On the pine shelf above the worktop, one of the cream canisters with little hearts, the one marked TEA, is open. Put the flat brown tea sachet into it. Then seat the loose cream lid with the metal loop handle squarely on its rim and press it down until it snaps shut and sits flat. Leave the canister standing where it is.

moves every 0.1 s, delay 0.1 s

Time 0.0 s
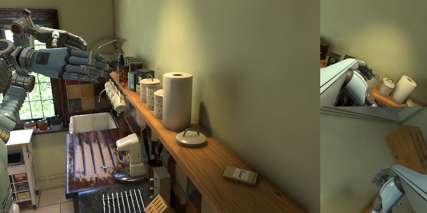C519 R453536437566544560573481434108t516523626i525655627m507655627r489656622l472656603e387572377 L402529544551545427421492439108t516477626i525345627m507345627r489344622l472344603e328577573

hold
R500498500 L500498500
R499492500e510498504 L499493500e508495500
R499485500e517494506 L499486499e512489501
R501481500e517489507 L501480500e512482500
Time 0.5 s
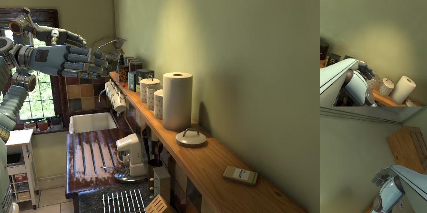C519 R453532437566544561573481434108t516523626i525655627m507655627r489656622l472656603e391571379 L401526544552544427421492439108t516477626i525345627m507345627r489344622l472344603e330574573

R501476500e515486509 L501476500e512478497
R500475500e514485510 L499474499e512477496
R499478499e511485507 L499477500e509479498
R499480500e508484505 L500480500e506481500
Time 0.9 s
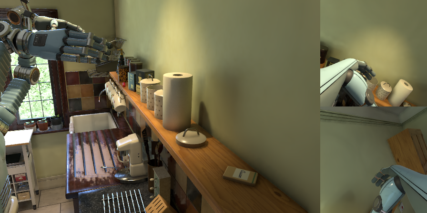C519 R453522436566544561573481434108t516523626i525655627m507655627r489656622l472656603e397564382 L401515544551545427421492439108t516477626i525345627m507345627r489344622l472344603e335565572

R500480500e508484505 L500481500e505482500
R500480500e508485505 L500480500e505481500
R500479500e509484506 L500479499e505480499
R500479500e509484507 L500479499e506480499
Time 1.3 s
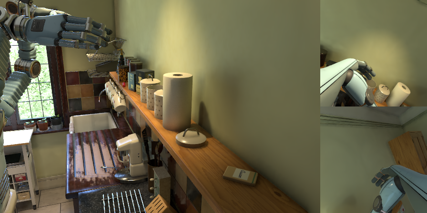C519 R453512437566544561573481434108t516523626i525655627m507655627r489656622l472656603e401557385 L402506544551545427421492439108t516477626i525345627m507345627r489344622l472344603e337556571

R500480500e509485507 L500479500e506481499
R500480500e510485508 L500480500e506481498
R500480501e511486510 L500481500e507481499
R500484501e511488508 L499484500e506484501
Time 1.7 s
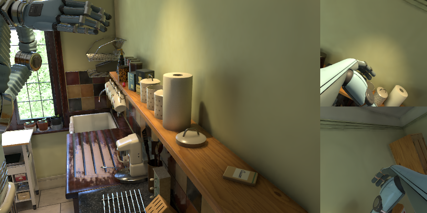C519 R453503437566544561573481434108t516523626i525655627m507655627r489656622l472656603e405550389 L402497544551545427421492439108t516477626i525345627m507345627r489344622l472344603e340548571

R500491500e507492503 L499490500e506490502
Le505497501
L500499499
hold
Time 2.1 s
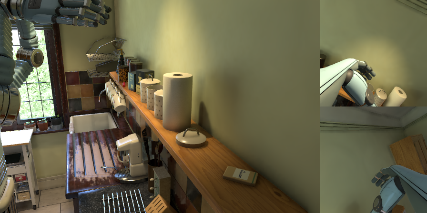C519 R453501436567544560573481434108t516523626i525655627m507655627r489656622l472656603e407548389 L402495544551545427421492439108t516477626i525345627m507345627r489344622l472344603e342545571

hold
hold
Rt512508502i500494501m500489501r500492501
Rt514511503i500493501
Rt514518503m500489500r500492501
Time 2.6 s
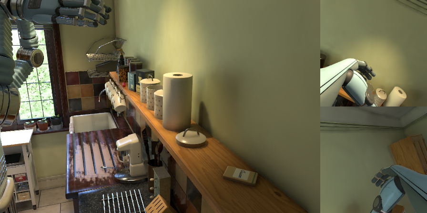C519 R453501437567544560573481434108t522526627i525652628m506649628r489652623l472656603e407548389 L402495544551545427421492439108t516477626i525345627m507345627r489344622l472344603e342545571

Rt514521502i500494500m500494499r500493500
Rt514525499i500495499r500494499
Rt513528496i500495500
Rt511528493i500496499r500498499
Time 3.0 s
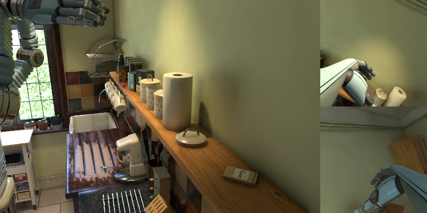C519 R453501437566544560573481434074t540552629i525644628m506641627r489643623l472656603e407548389 L402495544551545427421492439108t516477626i525345627m507345627r489344622l472344603e342545571

Rt509527490
Rt508527488
Rt506527488
Rt505523488
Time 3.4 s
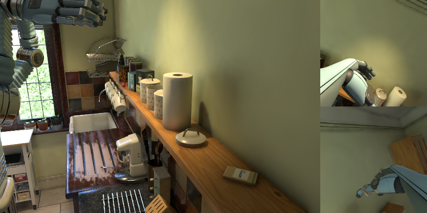C519 R453501437566544560573481434039t553585618i525641627m506641627r489641622l472656603e407548389 L402495544551545427421492439108t516477626i525345627m507345627r489344622l472344603e342545571

Rt504517489
R501501500t503514489
R506506498498500500500t504508492e498503493
R513514496495500500500t505505494e494506484
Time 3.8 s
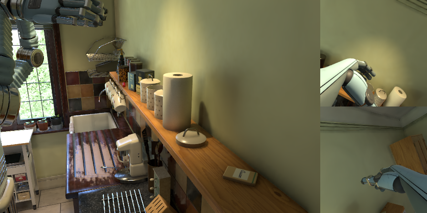C519 R454502437566544560573480434016t558608605i525641627m506641627r489641622l473656603e407549388 L402495544551545427421492439108t516477626i525345627m507345627r489344622l472344603e342545571

R521523493493500501500t505503495e490509476
R528531491491499501500t505502495e492515475
R532535490490499501500t504504494e496519479
R533537490489500502500t503504493e497520482
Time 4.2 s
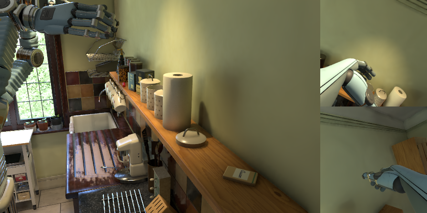C519 R464514434566552555573473437012t565612598i525641627m506641627r489641622l470655604e404555378 L401495544551545427421492439108t516477626i525345627m507345627r489344622l472344603e342545571

R533536491489500502500t504503494e497518484
R533536492489499501500t503503493e499518487
R533536491489500501500t498506491e500519489
R533537490489500501500t495506492e501518492
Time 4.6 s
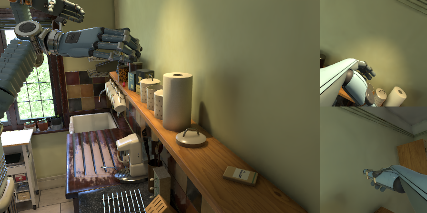C519 R479530429564562546574465443007t569617590i525641627m506641627r489641622l470654604e403563372 L402495544551545427421492439108t516477626i525345627m507345627r489344622l472344603e342545571

R533537491489500501500t493506493e500515493
R533536491489500501500t492505493
R533536491489500501500t493503494
R532536491489500501500
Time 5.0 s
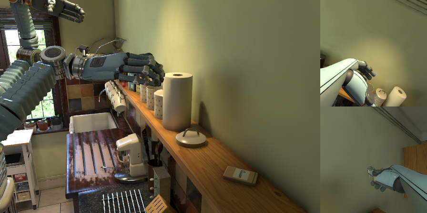C519 R494547425563570534575457450000t560625580i525641627m506641627r489641622l471653605e404570370 L402495544551545427421492439108t516477626i525345627m507345627r489344622l472344603e342545571

R533537491489500501500
R533537492489500501500
R533537492490500501500 L500500500
R533537492490500501500
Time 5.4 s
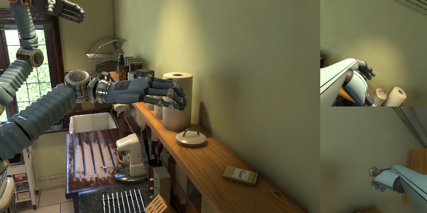C519 R508564420561576522577451459000t557626577i525641627m506641627r489641622l473653606e407576371 L402495544551545427421492439108t516477626i525345627m507345627r489344622l472344603e342545571

R533537492489500501500
R533536491489499501500e511513509
R534537492489499501500e511512511
R534537492489500500500e514514515
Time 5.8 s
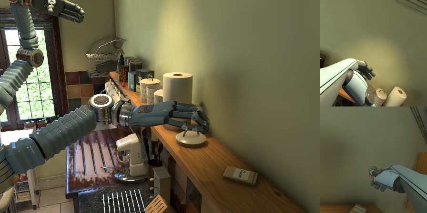C519 R523581416559580510578446469000t556626577i525641627m506641627r489641622l473653606e411582374 L402495544552545427421492439108t516477626i525345627m507345627r489344622l472344603e342545571

R533535493490500500500
R533532494492500500500
R533528495494501500500
R532523497
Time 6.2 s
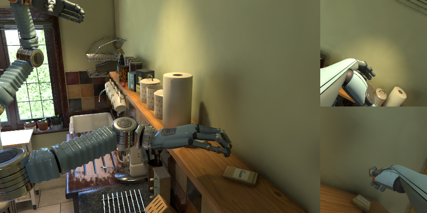C519 R538596412558582498579444477000t556626577i525641627m506641627r489641622l473653606e418589383 L402495544551545427421492439108t516477626i525345627m507345627r489344622l472344603e342545571

R526516498499500499500
R519510499
R509503500
R502499501
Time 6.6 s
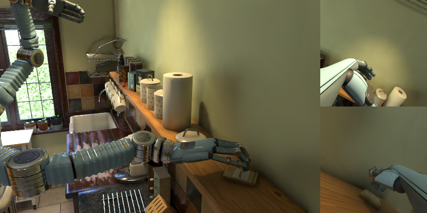C519 R549603411558582497579443478000t557625577i525641627m506641627r489641622l473653606e422592391 L402495544552545427421492439108t516477626i525345627m507345627r489344622l472344603e342545571

hold
hold
hold
hold
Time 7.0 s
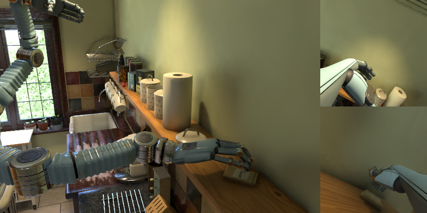C519 R549603411558581497579443478000t557625577i525641627m506641627r489641622l473653606e422592392 L402495544551545427421492439108t516477626i525345627m507345627r489344622l472344603e342545571

R500507499
R500514498
R500514499
R500509500
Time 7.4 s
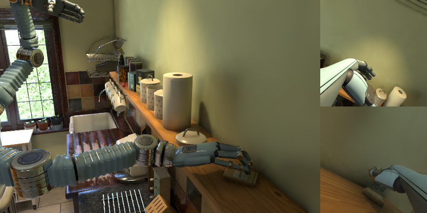C519 R549607411558581497579443478000t557625577i525641627m506641627r489641622l473653606e422595392 L402495544551545427421492439108t516477626i525345627m507345627r489344622l472344603e342545571

R500505500
hold
Rm500497501
Rm500495502
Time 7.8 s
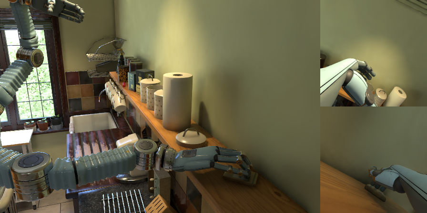C519 R549608411559581496579442478000t557625577i525641627m507642627r489641622l473653606e422596392 L401495544551545427421492439108t516477626i525345627m507345627r489344622l472344603e342545571

R500501500m500494502
R497501500m500493502
R493502500500500501500m499493501
R489502500m499492501e495495488
R485502501m499492500
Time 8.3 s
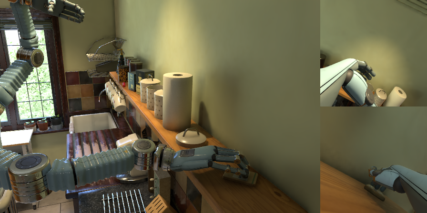C519 R546608411559581496578442478000t557625577i525641627m506641628r489641622l473653605e421595389 L402495544551545427421492439108t516477626i525345627m507345627r489344622l472344603e342545571

R482502501
R481503501m500494499
R480503501m500497499
R480503501m501499499
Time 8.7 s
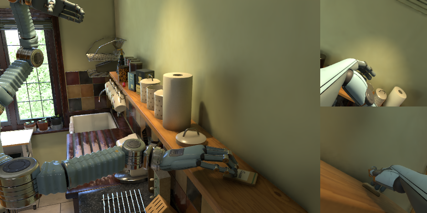C519 R538608412559581496578442478000t557625577i525641627m506639627r489641622l473653605e417594381 L402495544551545427421492439108t516477626i525345627m507345627r489344622l472344603e342545571

R481503501m501501500
R483502501m501502501
R486502501m500502502
R490501500m499500503
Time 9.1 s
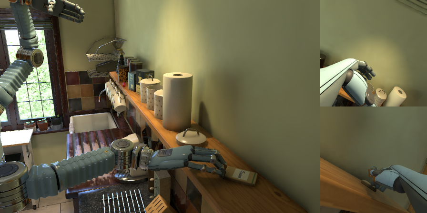C519 R531609412559581496578442478000t557625577i525641627m507643627r489641622l473653605e413594376 L402495544551545427421492440108t516477626i525345627m507345627r489344622l472344603e342545571

Rm498497503
R499500500m498495501
Rm500498499
hold
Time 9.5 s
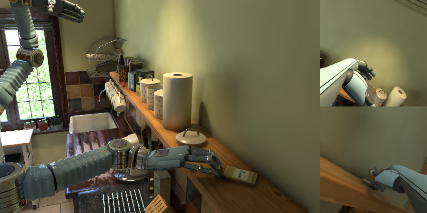C519 R530609412558581496579443478000t557625577i525641627m506640629r489641622l473653605e413593375 L402495544551545427421492439108t516477626i525345627m507345627r489344622l472344603e342545571

Rm501501498
hold
R499495500
R499487500
R506483498
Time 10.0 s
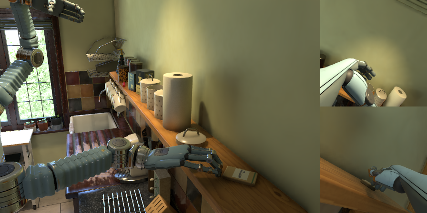C519 R530606412558581496579443478000t557625577i525641627m506640627r489641622l473653605e413592375 L402495544551545427421492439108t516477626i525345627m507345627r489344622l472344603e342545571

R519484494500500501500
R531490491
R540497488501499501500e517498528
R542503487501499501500e520498535
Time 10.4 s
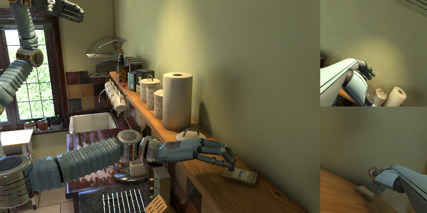C519 R540602409557582497580444478000t557625577i525641627m506640627r489641622l473653605e416591380 L401495544552545427421492439108t516477626i525345627m507345627r489344622l472344603e342545571

R540504488500499501500
R533504491
R524503493
R513502496
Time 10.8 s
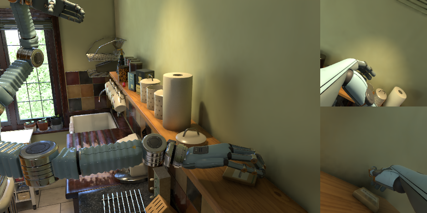C519 R557604404555584498582446479000t557625577i525641627m506640627r489641622l473653605e426590403 L402495544552545427421492439108t516477626i525345627m507345627r489344622l472344603e342545571

R505500498
hold
hold
hold
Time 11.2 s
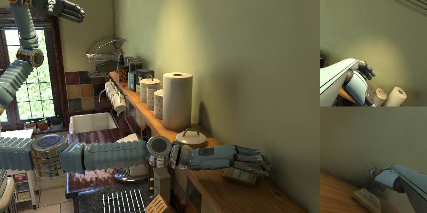C519 R558604404555583498581446479000t557625577i525641627m506640627r489641622l473653605e427590408 L402495544551545427421492439108t516477626i525345627m507345627r489344622l472344603e342545571

hold
R500505501501500500500
R499511500
R499514500500500501500
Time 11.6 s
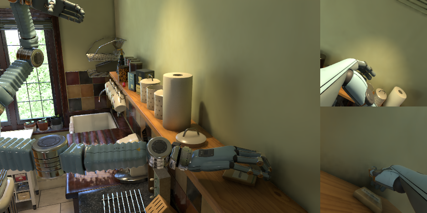C519 R558607404555583499581446479000t557625577i525641627m506640627r489641622l473653605e427592408 L402495544551545427421492439108t516477626i525345627m507345627r489344622l472344603e342545571

R499512500500500501500
R496507502501500501500
R490502503
R482500506e489498461
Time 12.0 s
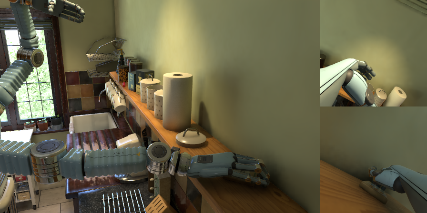C519 R556610405554584499582447478000t557625577i525641627m507641627r489641622l473653605e426594402 L402495544551545427421492439108t516477626i525345627m507345627r489344622l472344603e342545571

R476500507m500500501e487496460
R474500507m500500501
R474500507
R474500507
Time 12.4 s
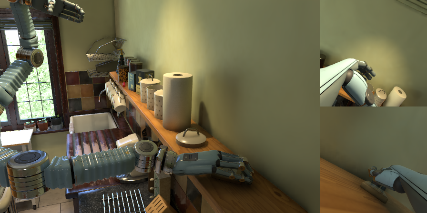C519 R545610408555584499582447478000t557625577i525641627m507641628r489641622l473653605e420593387 L402495543551545427421492440108t516477626i525345627m507345627r489344622l472344603e342545571

R474500507
R479500505
R485500503m500500499
R492500502
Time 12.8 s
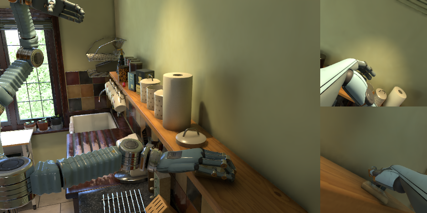C519 R536610410555584499582447478000t557625577i525641627m506641628r489641622l473654605e415592379 L401495544551545427421492440108t516477626i525345627m507345627r489344622l472344603e342545571

hold
hold
hold
R495500501
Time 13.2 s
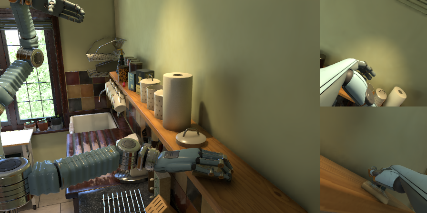C519 R536610410554584499582447478000t557625577i525641627m506641627r489641622l473654605e415592379 L402495544551545427421492439108t516477626i525345627m507345627r489344622l472344603e342545571

R490500503
R486500505
R483500506
R485499505
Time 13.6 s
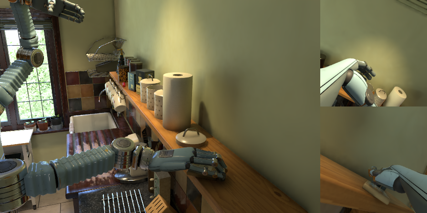C519 R530610412554584499582447478000t557625577i525641627m506641627r489641622l473654605e413591375 L402495544551545427421492439108t516477626i525345627m507345627r489344622l472344603e342545571

R489498504500500500500
R495490502
R499482500499500499500
R496483501498501495500e499493499
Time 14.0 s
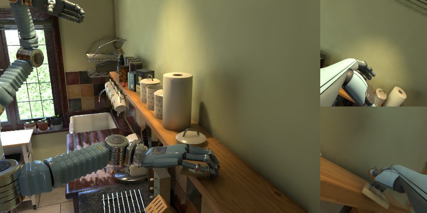C519 R527606413555584498581446478000t557625577i525641627m506641627r489641622l473654605e412589374 L402495544551545427421492439108t516477626i525345627m507345627r489344622l472344603e342545571

R490488504496502491500
R486494504495503488500
R485500504495503487500
R485502505494503486500
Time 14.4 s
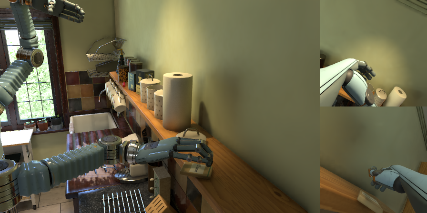C519 R523602415568573491570432479000t557625577i525641627m506641627r489641622l472654605e411591373 L402495544551545427421492439108t516477626i525345627m507345627r489344622l472344603e342545571

R485502505494503486500
R485503505495503486500
R485503505494503486500
R485503505494503486500
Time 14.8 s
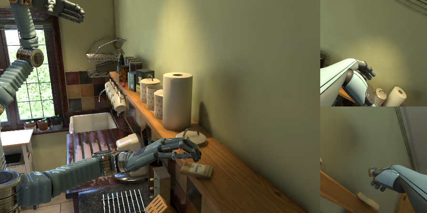C519 R517602416581555482553417483000t557625577i525641627m506641627r489641622l472654605e411598373 L402495544551545427421492439108t516477626i525345627m507345627r489344622l472344603e342545571

R485503505494503486500
R485503504494503486500
R486503504495503487500
R486502504495503487500
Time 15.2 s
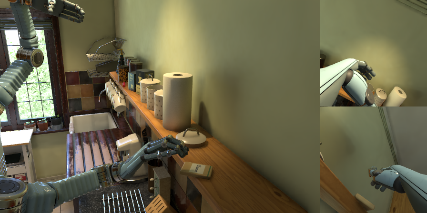C519 R510602418590535474533406489000t557626577i525641627m506641627r489641622l472654605e412604375 L402495544551545427421492439108t516477626i525345627m507345627r489344622l472344603e342545571

R487503505494503487500e504510508
R489502504495502489500
R493501502497502492500
R496502501
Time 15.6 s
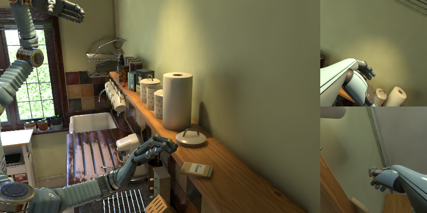C519 R506602419593518469517402495000t557625577i525641627m506641627r489641622l472654604e413608378 L402495544551545427421492439108t516477626i525345627m507345627r489344622l472344603e342545571

hold
hold
hold
Rt502480528i500477500m500477500r500481501l500483506
Rt481452548l500466503
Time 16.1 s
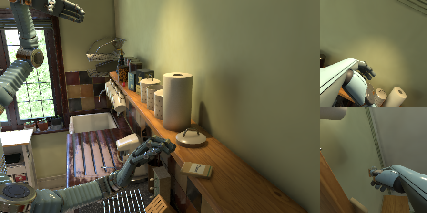C519 R505602419593517469517402495000t558623582i525636627m507637627r489638623l472651607e413609378 L402495544551545427421492439108t516477626i525345627m507345627r489344622l472344603e342545571

Rt463442546i500482500m500482500r500482500l501466502
Rt462456526r500492499l500487495
Rt476476507l500499497
Rt489490501l499502498
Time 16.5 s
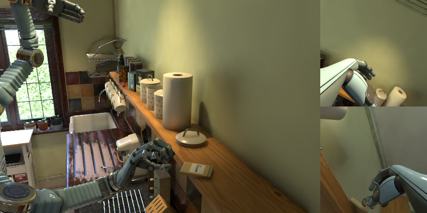C519 R505602419593517469517402495036t522565629i525618627m506619627r489619622l473622607e413609378 L402495544551545427421492439108t516477626i525345627m507345627r489344622l472344603e342545571

Rt495497498
Rt497498498
hold
hold
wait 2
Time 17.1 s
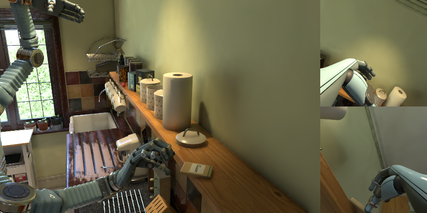C519 R505602419593517469517402495042t516560628i525618627m506619627r489619622l472621606e413609378 L402495544551545427421492439108t516477626i525345627m507345627r489344622l472344603e342545571

R504500498
R511502496
R515504494
R516504494500501500500
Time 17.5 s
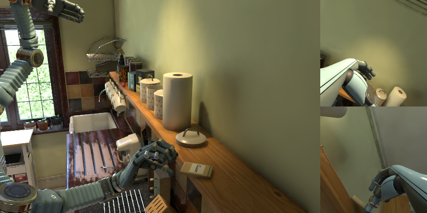C519 R510603418593517469517402495042t516560628i525618627m506619627r489619622l472621606e414609380 L402495544551545427421492439108t516477626i525345627m507345627r489344622l472344603e342545571

R511503496
R504501498
hold
hold
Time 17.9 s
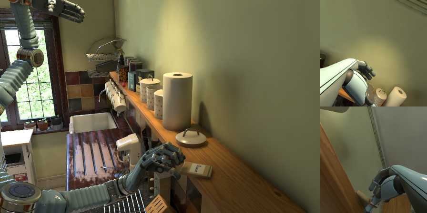C519 R513604417593517468516402494042t516560628i525618627m506619627r489619622l472621606e415610381 L402495544551545427421492439108t516477626i525345627m507345627r489344622l472344603e342545571

hold
hold
R507500498t500504499i500495500m500495500r500495500l500495500
R513500496
R514500495t500504499i500495500m500495500r500495500l500495500
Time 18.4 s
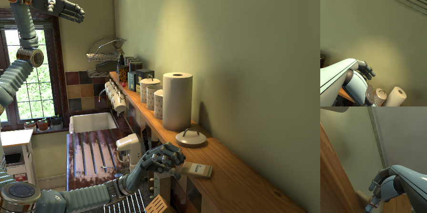C519 R515604416593517468516402495038t516561627i525616627m506616627r489617622l472619606e415611382 L402495544551545427421492439108t516477626i525345627m507345627r489344622l472344603e342545571

R511500495500501500500t500505499i500495500m500495500r500495500l500495500
R506500497t500505501i500495500m500495500r500495500l500495500
Rt500505501i500495500m500495500r500495500l500495500
Rt500505500i500495500m500495500r500495500l500495500
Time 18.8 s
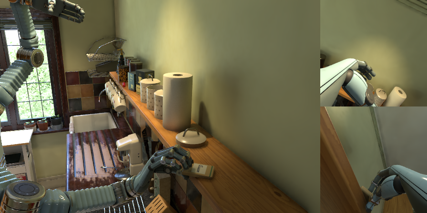C519 R519604414593517467516402494025t516568627i525610627m506610627r489610622l472613606e416611384 L402495544551545427421492439108t516477626i525345627m507345627r489344622l472344603e342545571

Rt500505499i500495500m500495500r500495500l500495500
Ri500495500m500495500r500495500l500495500
Ri500495500m500495500r500495500l500495500
Ri500495500m500495500r500495500l500495500
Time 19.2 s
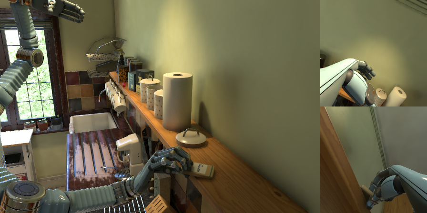C519 R519604414593517467516402494013t517574626i525604627m506604627r489605622l472606606e416611384 L402495544551545427421492439108t516477626i525345627m507345627r489344622l472344603e342545571

Rt499496501i500499500m500495500r500495500l500495500
Rt499497501m500501500r500495500l500496500
Rt500506499i500499500m500502500
Rt501510497i500497499m500500499r500497500l501498500
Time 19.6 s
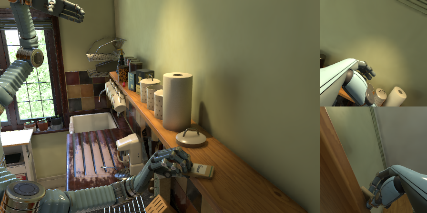C519 R519604414593517467516402494013t516571628i525602627m506601627r489598622l472601606e416611384 L402495544551545427421492439108t516477626i525345627m507345627r489344622l472344603e342545571

Rt501510497i499496499
Ri499496499
hold
R499498500m500497500
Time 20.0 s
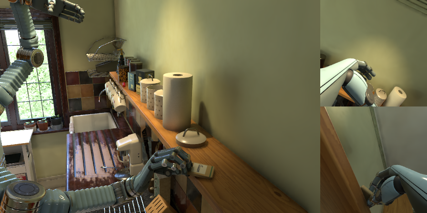C519 R519604414593517467516402494007t516578626i525601627m507602627r489596622l473599606e416611384 L402495544551545427421492439108t516477626i525345627m507345627r489344622l472344603e342545571

R495490499
R490481499500499500500
R484474505499498501500e494480484
R480471515498496503500
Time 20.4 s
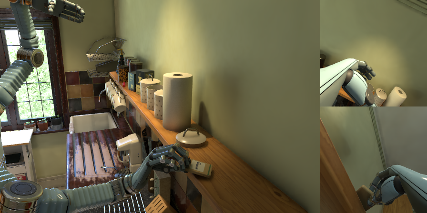C519 R516599415593518468517402495006t516578626i525601627m507601627r489596622l473599606e414606379 L402495544551545427421492439108t516477626i525345627m507345627r489344622l472344603e342545571

R479475530496493506500
R480481542495490508500
R481483546495489508500e500484498
R482484547495489508500e502484501
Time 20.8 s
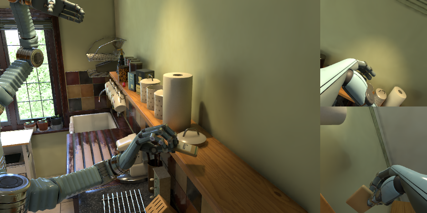C519 R507589429594525478527404503006t516578626i525601627m507601627r489596622l473599606e413598376 L402495544551545427421492439108t516477626i525345627m507345627r489344622l472344603e342545571

R482484546494489508500e503485503
R481483546494489508500e504484504
R481482546495489508500e505484509
R481484547495489509500e506485509
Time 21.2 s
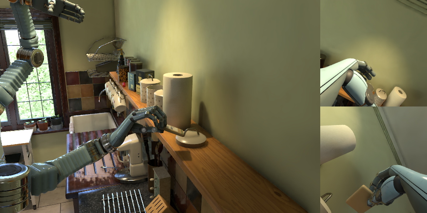C519 R499582450593536490537409516006t516578626i525601627m507601627r489596622l473599606e415591378 L402495544551545427421492439108t516477626i525345627m507345627r489344622l472344603e342545571

R482484548494489509500e508485514
R482483547495489508500e508482515
R482483547495489508500
R483483547495489508500
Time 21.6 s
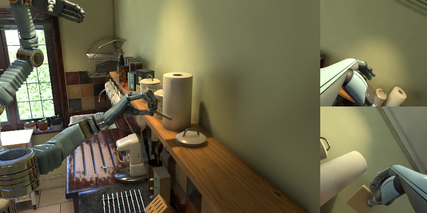C519 R491576472588548501545416530006t516578626i525601627m507601627r489596622l473599606e419584386 L402495544551545427421492439108t516477626i525345627m507345627r489344622l472344603e342545571

R484483547495489508500
R485483547495489509500e507478523
R486483548495489509500e506476526
R488483549495489508500e506479529
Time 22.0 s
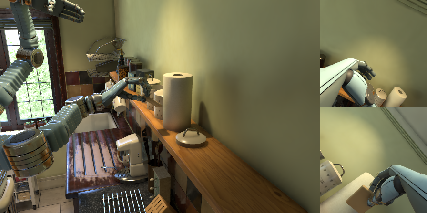C519 R483569493580559511549425545006t516578626i525601627m507601627r489596622l473599606e422575397 L402495544551545427421492439108t516477626i525345627m507345627r489344622l472344603e342545571

R491484549495489508500e505480532
R495483549495489508500e503480534
R498484550495489508500t500503499i500496499m500497499e501481537
R500484550496490508500e499481540
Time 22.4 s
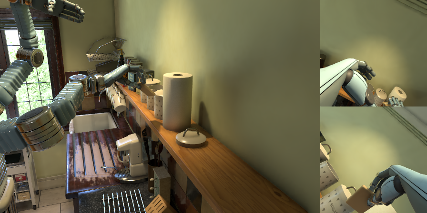C519 R479563516569570517550436559006t516578626i525601627m507601627r489596622l473599606e424566412 L402495544552544427421492439108t516477626i525345627m507345627r489344622l472344603e342545571

R502484550496490508500
R504485550496490507500
R509491547497492506500
R516497542498495504500
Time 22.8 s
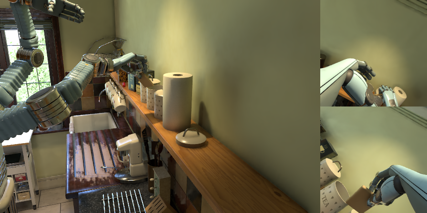C519 R479557539557579521547447571006t516578626i525600627m507601627r489596622l473599606e421559432 L402495544552545427421492439108t516477626i525345627m507345627r489344622l472344603e342545571

R523503535499497502500
R526508527
R524509519
R519507513
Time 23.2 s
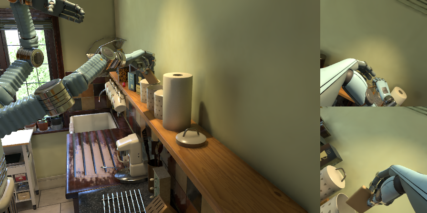C519 R488559554553582522545451574006t516578626i525600627m507601627r489596622l473599606e417562451 L402495544552545427421492439108t516477626i525345627m507345627r489344622l472344603e342545571

R512504506
hold
hold
hold
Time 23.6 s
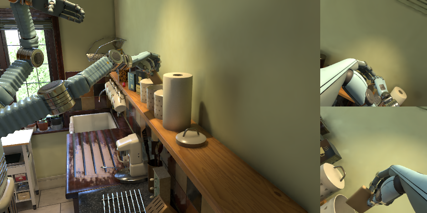C519 R491560557554581522545450574006t516578626i525600627m507601627r489596622l473599606e416563455 L402495544551545427421492439108t516477626i525345627m507345627r489344622l472344603e342545571

hold
hold
R501509502
R503518504
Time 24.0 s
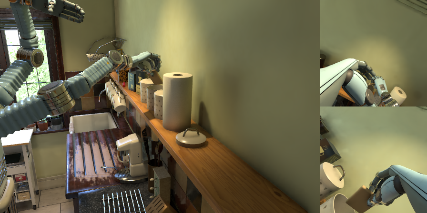C519 R492561556554581522546450574006t516578626i525600627m507601627r489596622l473599606e416564455 L402495544551545427421492439108t516477626i525345627m507345627r489344622l472344603e342545571

R505523506
R507525508
R505525509e499510510
R504524508
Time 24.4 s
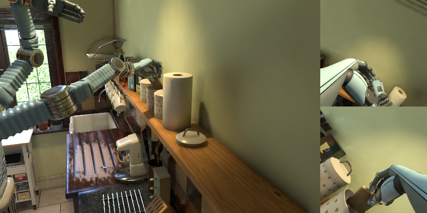C519 R494571560554582522546450574006t516578626i525600627m507601627r489596622l473599606e416570458 L402495544551545427421492439108t516477626i525345627m507345627r489344622l472344603e342545571

R502518504
R500514501
R500507499
R500502498
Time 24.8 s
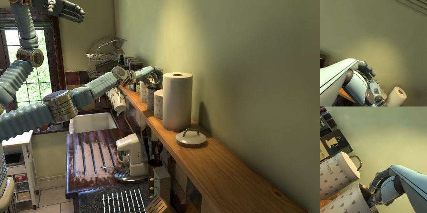C519 R495579562554581522546450574006t516578626i525600627m507601627r489596622l473599606e417573459 L401495544551545427421492439108t516477626i525345627m507345627r489344622l472344603e342545571

hold
hold
hold
hold
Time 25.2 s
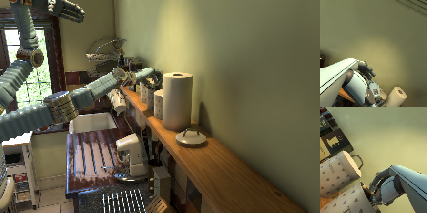C519 R495579562554581522546450574006t516578626i525600627m507601627r489596622l473599606e417573459 L402495544551545427421492439108t516477626i525345627m507345627r489344622l472344603e342545571

hold
R500499498
hold
R500499499m499497498
hold
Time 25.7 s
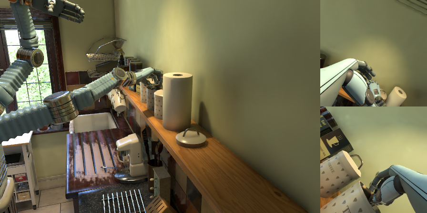C519 R495579561554581522546450574006t516578626i525600627m507601627r489596622l473599606e417573458 L402495544551545427421492439108t516477626i525345627m507345627r489344622l472344603e342545571

hold
Rt500502499i500498499m500499499
Rt500501500i500499500m501500501
Rt500500499i500502500m501503501r500502500l500502500
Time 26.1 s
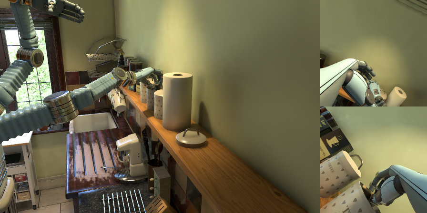C519 R495579561554581522546450574007t516577626i525600627m506601627r489596622l473599606e417573458 L402495544551545427421492439108t516477626i525345627m507345627r489344622l472344603e342545571

Rt500495499i500504500m500504500r500504500l500504500
Rt500496499
hold
Rt500500501i500505500m500504500r500509500l500509500
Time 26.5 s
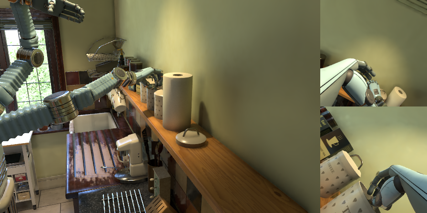C519 R495579561554581522546450574015t516573626i525604627m506605627r489600622l473603606e417573458 L402495544551545427421492439108t516477626i525345627m507345627r489344622l472344603e342545571

Rt500499502r500509500
hold
Rt500498501
Rt500498501
hold
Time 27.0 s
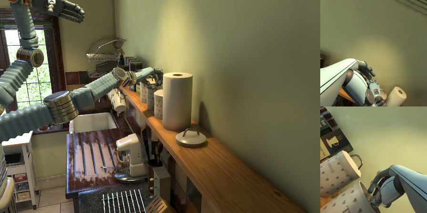C519 R495579561554581522546450574021t515570628i525608627m506608627r489609622l473611606e417573458 L402495544551545427421492439108t516477626i525345627m507345627r489344622l472344603e342545571

hold
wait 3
R500496500
R500489499
R497480497
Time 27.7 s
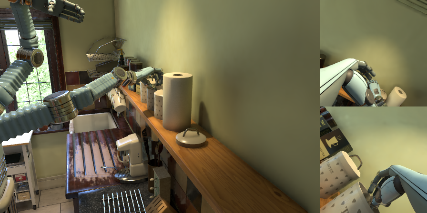C519 R495577561554581522546450574021t515570628i525608627m506608627r489609622l473611606e417572459 L402495544551545427421492439108t516477626i525345627m507345627r489344622l472344603e342545571

R494472492
R492467487
R490467484
R487472478
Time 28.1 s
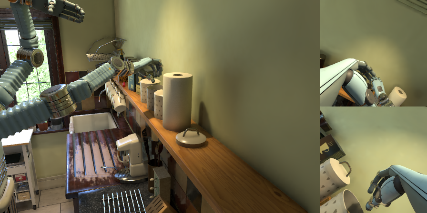C519 R492564557554581522546450574021t515570628i525608627m506608627r489609622l473611606e417565454 L402495544551544427421492439108t516477626i525345627m507345627r489344622l472344603e342545571

R483479471e508482459
R482487468
R484493471
R490497481
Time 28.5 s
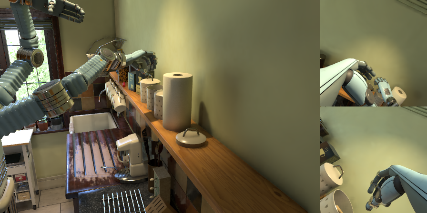C519 R485557544554581522545449573021t515570628i525608627m506608627r489609622l473611606e420559437 L402495544551545427421492440108t516477626i525345627m507345627r489344622l472344603e342545571

R496500493
R499501500
hold
hold
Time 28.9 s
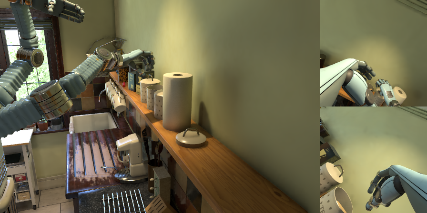C519 R484557543554581522546450574021t515570628i525608627m506608627r489609622l473611606e421559435 L402495544551544427421492439108t516477626i525345627m507345627r489344622l472344603e342545571

hold
hold
hold
hold
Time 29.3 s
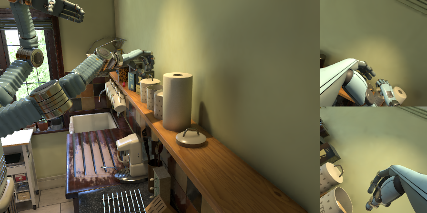C519 R484556542554581522546450574021t515570628i525608627m506608627r489609622l473611606e421559435 L402495544551545427421492439108t516477626i525345627m507345627r489344622l472344603e342545571

R499500500t510502499i500503500m500509500r500510500l500510500
Rt511502499m500516502r500516501l501512499
Rt509502499m500516502r500516501l505496503
Rt504503499m500517501r500516500l504496504
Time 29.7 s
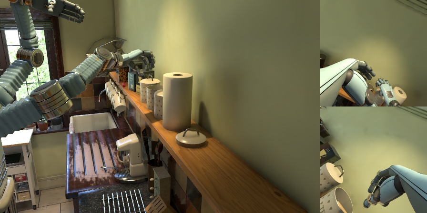C519 R484557542554581522546450574028t526572627i525611627m506623629r489623623l474620607e421559435 L402495544551545427421492439108t516477626i525345627m507345627r489344622l472344603e342545571

Rt501504499m500517500r500517499
Rt501506498m500517499r500517498l501501502
Rt500499499m500517498r500514498l501503502
Rt499492500m500516497r500510499l500503502
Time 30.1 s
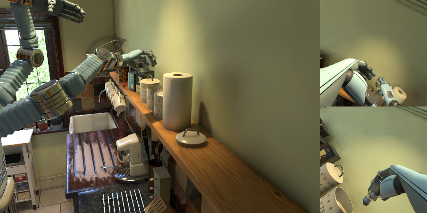C519 R484557542554581522546450574034t527576626i525611627m507643628r489643622l477616611e421559435 L402495544551545427421492439108t516477626i525345627m507345627r489344622l472344603e342545571

Rt499489500m500513498r500508500l500504501
Rt499492500m500509499r500506500l500505501
Rt500496500m500506500r500506500l500505501
Rm500504500r500506500l500505500
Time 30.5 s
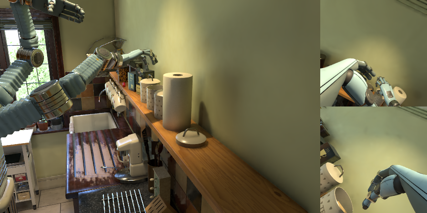C519 R484557542554581522546450574051t526567627i525611627m507659626r489654622l477623613e421559435 L402495544551545427421492439108t516477626i525345627m507345627r489344622l472344603e342545571

Rm500503500r500506500l499505500
Rr500506500l499506500
hold
R500500500l500505500
Rl500505500
Rl500505499
Rl499505499
Rl499505499
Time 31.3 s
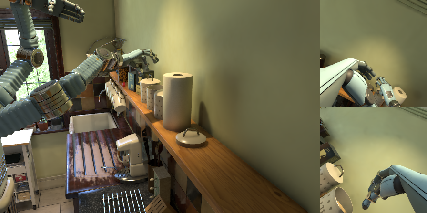C519 R484557542554581522546450574052t526566627i525611627m507660626r489660622l476635612e421559435 L402495544551545427421492439108t516477626i525345627m507345627r489344622l472344603e342545571

R499500496501501501500l499505499
R498502490504504501500l499505499
R498505482507507502500l499505498
R497508474509510504500l499505498
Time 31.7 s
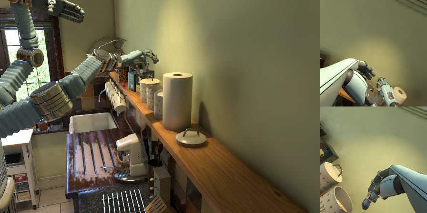C519 R483558539554581524551447568052t526566627i525611627m507660626r489660622l474642611e422560430 L402495544551544427421492439108t516477626i525345627m507345627r489344622l472344603e342545571

R497509469511512504500l499505498
R496509468512513504500
R496509467512514505500l500504498e503509479
R496509467512514505500l499505497e502508481
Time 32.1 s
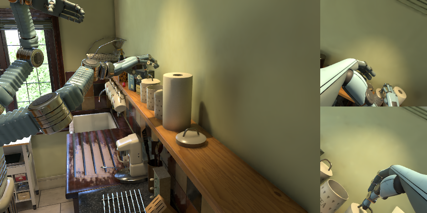C519 R482562525554580528565440546052t526566627i525611627m507660626r489660622l473648608e424566420 L402495544551545427421492440108t516477626i525345627m507345627r489344622l472344603e342545571

R496510468512514504500e502509484
R496510468512514504500l499504497
R498509467512514505500l499503498
R500509468511513505500l500503498
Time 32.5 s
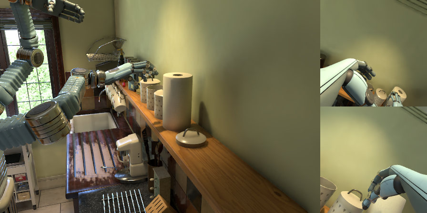C519 R480565513555577532575437522052t526566627i525611627m507660626r489660622l472652605e425569415 L402495544551545427421492439108t516477626i525345627m507345627r489344622l472344603e342545571

R501508469511513505500l500502499
R503506470512514505500l500502498
R506505471512514505500l499503498e500503496
R508505471512514505500
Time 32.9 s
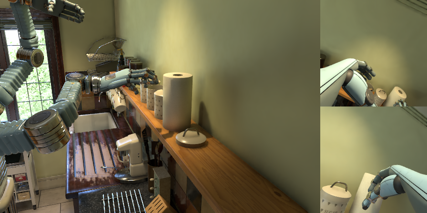C519 R482568498557574535581442492052t526566627i525611627m507660626r489660622l472654604e425574410 L402495544551545427421492439108t516477626i525345627m507345627r489344622l472344603e342545571

R508504471512514505500
R508504472511514505500
R509503473511514504500
R510504473512514504500e500502499
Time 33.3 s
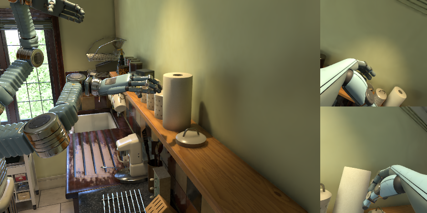C519 R486570485559572537580452465052t526566627i525611627m507660626r489660622l471656603e426576409 L402495544551545427421492439108t516477626i525345627m507345627r489344622l472344603e342545571

R512505473512514505500
R515507474512514505500
R519510476512514504500
R524513477512514504500
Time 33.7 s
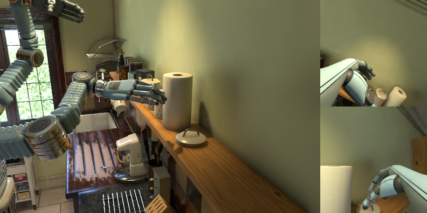C519 R493573474562569538573466441052t526566627i525611627m507660626r489660622l471656603e426579409 L401495544551545427421492439108t516477626i525345627m507345627r489344622l472344603e342545571

R529515479512514504500
R533517481512513504500
R536519482512513504500e503507514
R538520483512513503500e503506518
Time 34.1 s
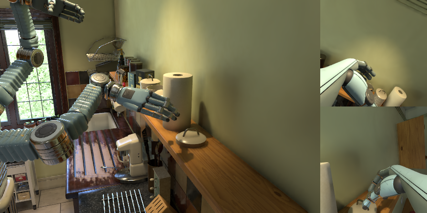C519 R507580465565566537561484422052t526566627i525611627m507660626r489660622l471656603e427583414 L402495544552545427421492439108t516477626i525345627m507345627r489344622l472344603e342545571

R538521488509511502500e502507520
R538521495506507502500e502506525
R533518500504504501500e501502524
R524513503e500503520
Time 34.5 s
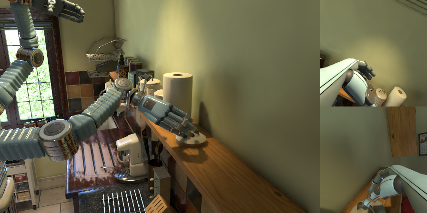C519 R524589462567565536551495414052t526566627i525611627m507660626r489660622l471656603e428585423 L402495544552545427421492439108t516477626i525345627m507345627r489344622l472344603e342545571

R514507504e500501514
R505502502e500501506
Re500501501
R500500499
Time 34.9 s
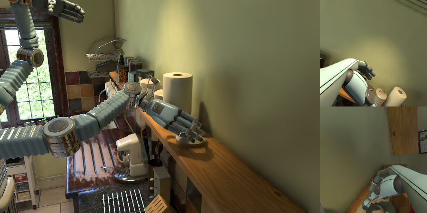C519 R527591463567564536551495414052t526566627i525611627m507660626r489660622l471656603e428586427 L402495544551544427421492439108t516477626i525345627m507345627r489344622l472344603e342545571

hold
hold
hold
R499504500
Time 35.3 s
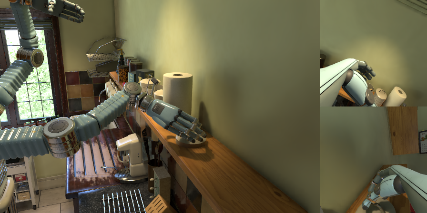C519 R528591463567564536551495414052t526566627i525611627m507660626r489660622l471656603e428586427 L402495544551545427421492439108t516477626i525345627m507345627r489344622l472344603e342545571

R499509500
R499512500500501499500
R499512501
R500512501
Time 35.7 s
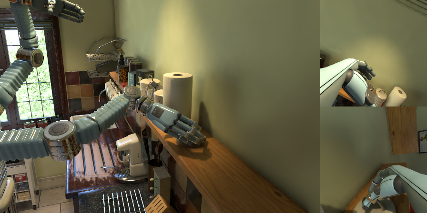C519 R527596463568564536550495414052t526566627i525611627m507660626r489660622l471656603e428589427 L402495544551545427421492439108t516477626i525345627m507345627r489344622l472344603e342545571

R500509500
hold
R499501499
hold
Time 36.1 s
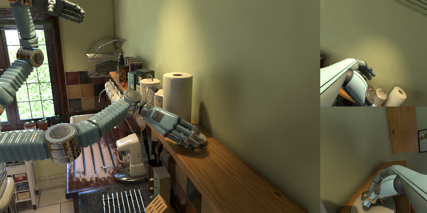C519 R528598463568564536550495414052t526566627i525611627m507660626r489660622l471656603e428590426 L402495544551545427421492439108t516477626i525345627m507345627r489344622l472344603e342545571

hold
Rt498497503i500492501m500500501
Rt499506501i500486498
Rt499509500i499486497
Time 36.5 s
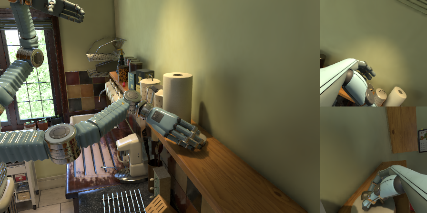C519 R528599463568564536550495414049t525566629i525604627m507660627r489660622l471656603e428590426 L402495544551545427421492439108t516477626i525345627m507345627r489344622l472344603e342545571

Rt501514498i498488497
hold
Rt501507499
Rt500505499
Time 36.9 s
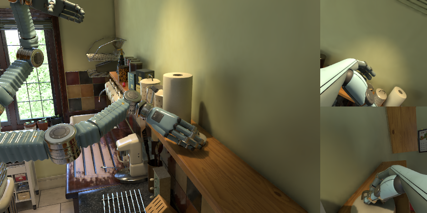C519 R528599463568564536550495414030t526579627i524593625m507660627r489660622l471656603e428590426 L402495544551545427421492439108t516477626i525345627m507345627r489344622l472344603e342545571

Ri500499500
hold
hold
hold
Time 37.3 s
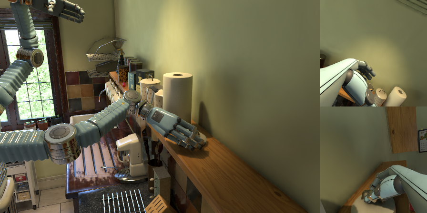C519 R528599463568564536550495414029t526581626i524594625m507660627r489660622l471656603e428590426 L402495544551545427421492439108t516477626i525345627m507345627r489344622l472344603e342545571

R498492499
R496484499
R491476499499500500500
R485471500498498500500e499485490
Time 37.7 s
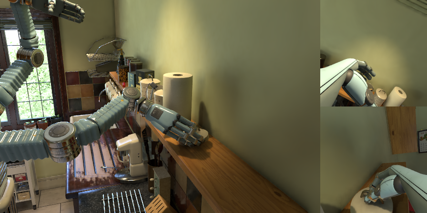C519 R526593463568564535550494414029t526581626i524594625m507660627r489660622l471656603e428588426 L402495544551545427421492439108t516477626i525345627m507345627r489344622l472344603e342545571

R473475503497496499500e499488480
R462481507496493498500
R455487510496491498500
R452491511495491498500
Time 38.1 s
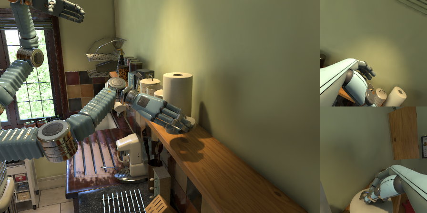C519 R510583466567564538558488419029t526581626i524594625m507660627r489660622l471656603e428585416 L402495544551545427421492440108t516477626i525345627m507345627r489344622l472344603e342545571

R452492514494490498500
R453490517493489498500e498496488
R457489523492487498500e498490494
R462488529492485497500
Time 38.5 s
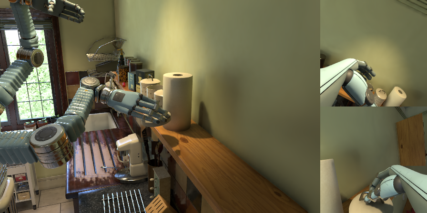C519 R490579474563565542569477432029t526581626i524594625m507660627r489660622l471656603e427583410 L402495544551545427421492440108t516477626i525345627m507345627r489344622l472344603e342545571

R470487534491485497500
R478487537491485497500
R484487541491484497500e500489513
R489487542491484496500e499487513
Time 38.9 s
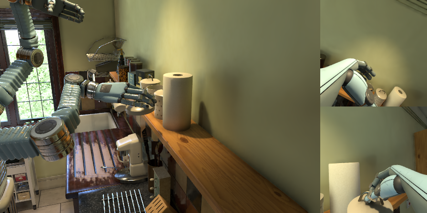C519 R479574490556568547581465453029t526581626i524594625m507660627r489660622l471656603e427579415 L402495544551545427421492439108t516477626i525345627m507345627r489344622l472344603e342545571

R493486542492484496500
R496486543492484496500
R501485544492485496500
R505486546491485496500
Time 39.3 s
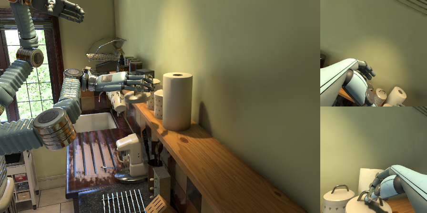C519 R477568509549572549587456478029t526581626i524594625m507660627r489660622l471656603e427575422 L402495544551545427421492439108t516477626i525345627m507345627r489344622l472344603e342545571

R509486548492484496500e498491521
R512486548492484496500e497491523
R513486548492485496500e495491525
R513487548493485495500e494492528
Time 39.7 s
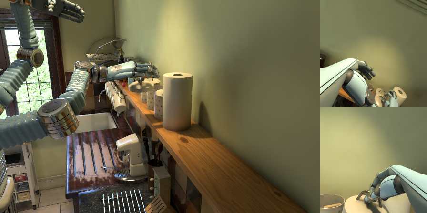C519 R482562530541577549587450505029t526581626i524594625m507660627r489660622l471656603e425571433 L402495544552545427421492439108t516477626i525345627m507345627r489344622l472344603e342545571

R515489546493486495500
R517493544494488496500
R520500538497492497500
R523507532499495498500
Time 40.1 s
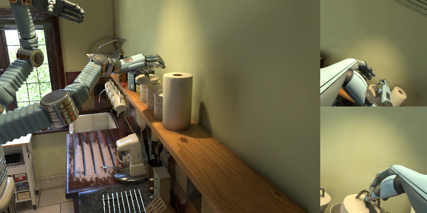C519 R489560550536579549581447525029t526581626i524594625m507660627r489660622l471656603e421569448 L402495544552545427421492439108t516477626i525345627m507345627r489344622l472344603e342545571

R523513525
R522514520
R517511514
R511507509
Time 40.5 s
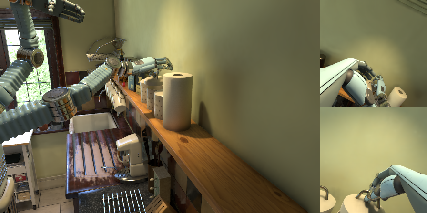C519 R498565559535580549580447527029t526581626i524594625m507660627r489660622l471656603e414571463 L402495544552545427421492439108t516477626i525345627m507345627r489344622l472344603e342545571

R506504504
hold
hold
R500499499500500500500
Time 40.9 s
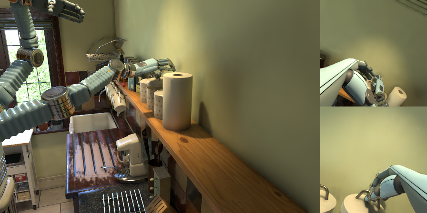C519 R499566560536579550580447527029t526581626i524594625m507660627r489660622l471656603e412572466 L402495544551545427421492439108t516477626i525345627m507345627r489344622l472344603e342545571

hold
hold
hold
R500500499
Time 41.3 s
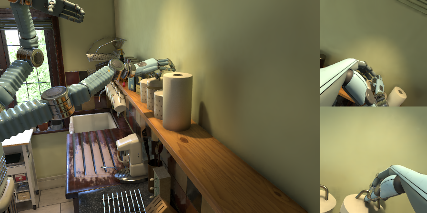C519 R499566561536579549580447527029t526581626i524594625m507660627r489660622l471656603e412571467 L402495544551545427421492439108t516477626i525345627m507345627r489344622l472344603e342545571

hold
hold
hold
hold
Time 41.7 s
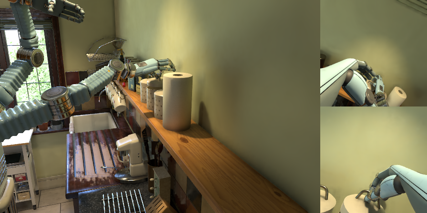C519 R499566560536579549580447527029t526581626i524594625m507660627r489660622l471656603e412572467 L402495544551545427421492439108t516477626i525345627m507345627r489344622l472344603e342545571

hold
hold
hold
hold
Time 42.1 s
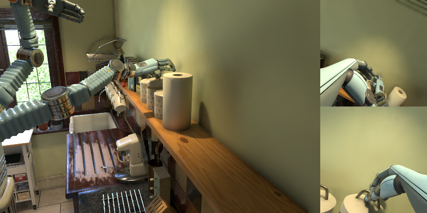C519 R499566560536579549580447527029t526581626i524594625m507660627r489660622l471656603e412572467 L402495544551545427421492439108t516477626i525345627m507345627r489344622l472344603e342545571

R498501499
R496504499
R497507498
R498508498
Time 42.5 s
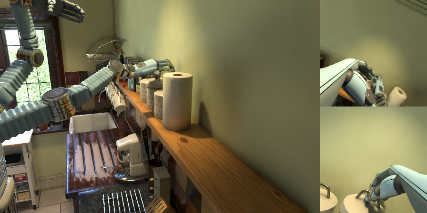C519 R498568560536579549580447527029t526581626i524594625m507660627r489660622l471656603e414573464 L402495544551545427421492439108t516477626i525345627m507345627r489344622l472344603e342545571

R498508499
R499507500
R500507500
R499506501
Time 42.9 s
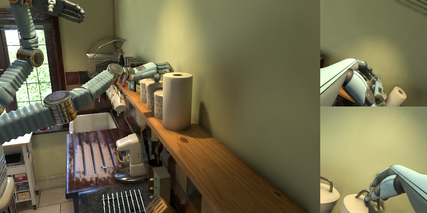C519 R498571560536579549580447527029t526581626i524594625m507660627r489660622l471656603e415575463 L402495544551545427421492439108t516477626i525345627m507345627r489344622l472344603e342545571

R500505501
R501504501
hold
hold
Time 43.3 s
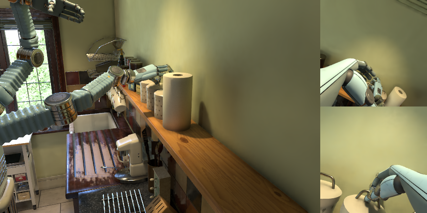C519 R498573561536579549580447527029t526581626i524594625m507660627r489660622l471656603e415576464 L402495544551545427421492439108t516477626i525345627m507345627r489344622l472344603e342545571

hold
R500501499
R500504499
R501506499
R501509500
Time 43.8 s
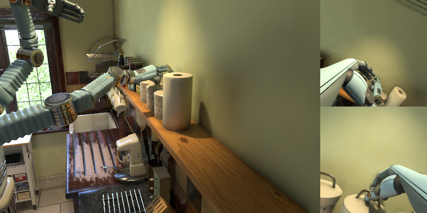C519 R498574561536579550580446527028t526582626i524595625m507660627r489660622l471656603e415576463 L401495544551545427421492439108t516477626i525345627m507345627r489344622l472344603e342545571

R502511500t499500500
R503512501t499498501
R504514501t498495502
R505517501t497495501
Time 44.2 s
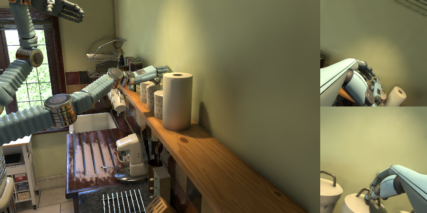C519 R498575560536578550580446527027t527585625i524596625m507660627r489660622l471656603e416577463 L401495543552545427421492439108t516477626i525345627m507345627r489344622l472344603e342545571

R506518502t496495501
R506520502t496497500
R506521502t495497501
R507521502t495497501
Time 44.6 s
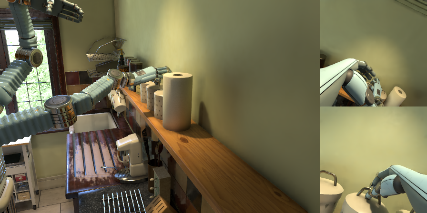C519 R498575561537578551579445526025t527588623i525599626m507660627r489660622l471656603e416578463 L400495543552544427421492439108t516477626i525345627m507345627r489344622l472344603e342545571

R507521502t494497502
R508522502
R509523502
Rt496496502
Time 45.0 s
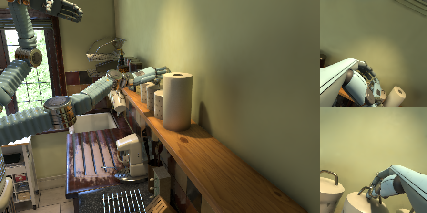C519 R497576561537578551579445527024t526590623i525600626m507660627r489660622l471656603e416579462 L400495543552544427421492439108t516477626i525345627m507345627r489344622l472344603e342545571

R511524502
Rt497495502
R511523503
R511523503t498495502
hold
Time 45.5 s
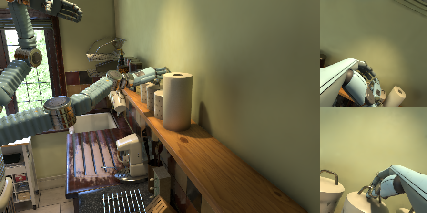C519 R497576560537577551579445527023t527590623i525601626m507660627r489660622l471656603e416579462 L400495543552544427421492439108t516477626i525345627m507345627r489344622l472344603e342545571

R506504503499501501500t497495502
R507504503498501502500
R505503502t496497501
R501498499
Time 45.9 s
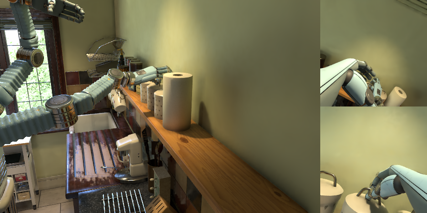C519 R498575561536579550580446527026t526586624i524598626m507660627r489660622l471656603e416578463 L402495544551545427421492439108t516477626i525345627m507345627r489344622l472344603e342545571

R500495499t497498501
Rt500499500
hold
Rt502501499
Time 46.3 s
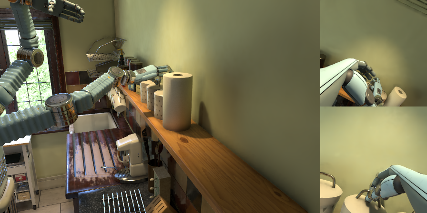C519 R498574561536579550580447527029t525582625i524595626m507660627r489660622l471656603e415577463 L402495544551545427421492439108t516477626i525345627m507345627r489344622l472344603e342545571

hold
hold
Ri501513502
R500499499i500516504
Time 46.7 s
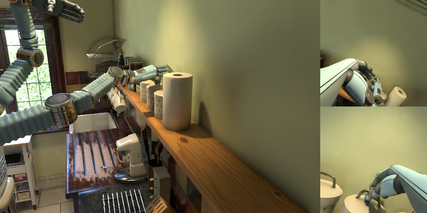C519 R498574561536579550580447527029t526582625i524597626m507660627r489660622l471656603e415577463 L402495544551545427421492439108t516477626i525345627m507345627r489344622l472344603e342545571

Rt500501500i499516503
Rt500500501i499517502
Rt500499501i500517501
Rt499498501i500517500
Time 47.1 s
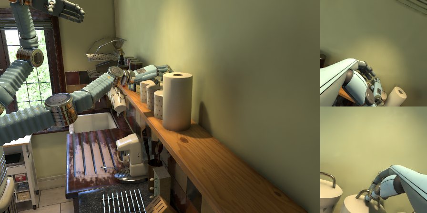C519 R498574561536579550580447527040t526583625i524620630m507660627r489660622l471656603e415577464 L402495544551545427421492439108t516477626i525345627m507345627r489344622l472344603e342545571

Ri501517499
Ri501517498
Rt500499500i501513498
hold
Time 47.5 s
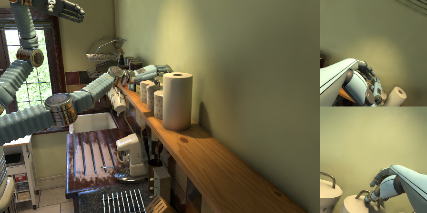C519 R498574561536579550580447527053t525581626i525641628m507660627r489660622l471656603e415577464 L402495544551545427421492439108t516477626i525345627m507345627r489344622l472344603e342545571

hold
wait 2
R498499499
R496498499
R491495497
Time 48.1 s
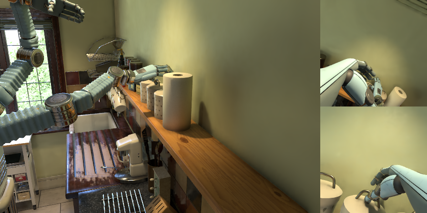C519 R498573561536579550580447527054t525581626i525643628m507660627r489660622l471656603e416577463 L402495544551545427421492439108t516477626i525345627m507345627r489344622l472344603e342545571

R486490495
R486479493
R486469491
R480471484e507483480
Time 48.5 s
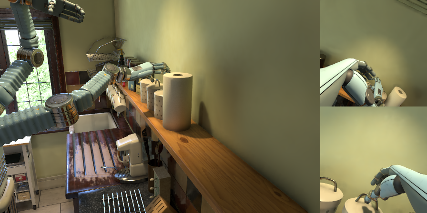C519 R493569559536579550580446526054t525581626i525643628m507660627r489660622l471656603e418575459 L402495544551545427421492439108t516477626i525345627m507345627r489344622l472344603e342545571

R473478475e512487466
R469486468
R468492464
R468494463
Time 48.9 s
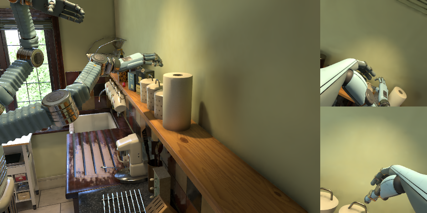C519 R481558548537578550580446526054t525581626i525643628m507660627r489660622l471656603e423570441 L402495544551544427421492440108t516477626i525345627m507345627r489344622l472344603e342545571

R468495465e505493463
R468494468e502491467
R471495470e501494472
R478497476
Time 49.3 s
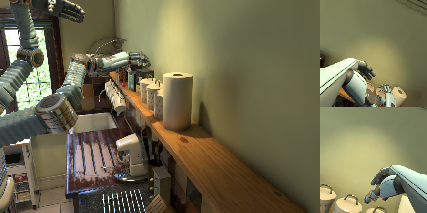C519 R467555533537578550580446526054t525581626i525643628m507660627r489660622l471656603e425568427 L402495544551545427421492440108t516477626i525345627m507345627r489344622l472344603e342545571

R486498484
R493499493499500501500
hold
hold
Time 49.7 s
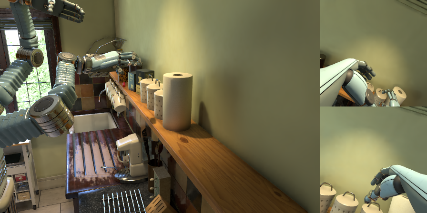C519 R462554526536579550580446526054t525581626i525643628m507660627r489660622l471656603e425567423 L402495544551545427421492439108t516477626i525345627m507345627r489344622l472344603e342545571

hold
hold
hold
hold
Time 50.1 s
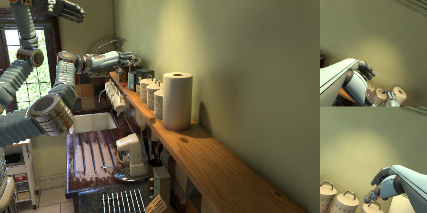C519 R461555527536579549580447527054t525581626i525643628m507660627r489660622l471656603e425567423 L402495544551545427421492439108t516477626i525345627m507345627r489344622l472344603e342545571

hold
hold
hold
hold
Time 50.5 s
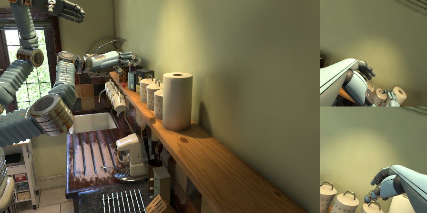C519 R461555527536579549580447527054t525581626i525643628m507660627r489660622l471656603e425567423 L402495544551545427421492439108t516477626i525345627m507345627r489344622l472344603e342545571

hold
hold
hold
hold
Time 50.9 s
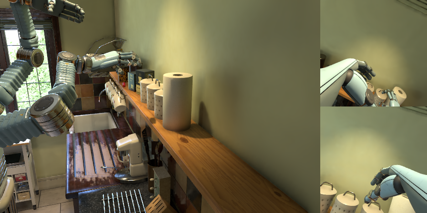C519 R462555527536579549580447527054t525581626i525643628m507660627r489660622l471656603e425567423 L402495544551545427421492439108t516477626i525345627m507345627r489344622l472344603e342545571

hold
hold
hold
hold
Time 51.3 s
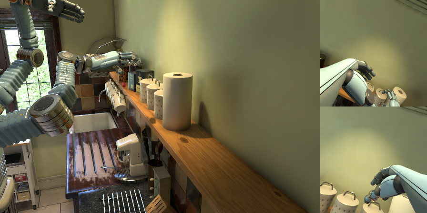C519 R461555527536579549580447527054t525581626i525643628m507660627r489660622l471656603e425567423 L402495544551545427421492439108t516477626i525345627m507345627r489344622l472344603e342545571

done
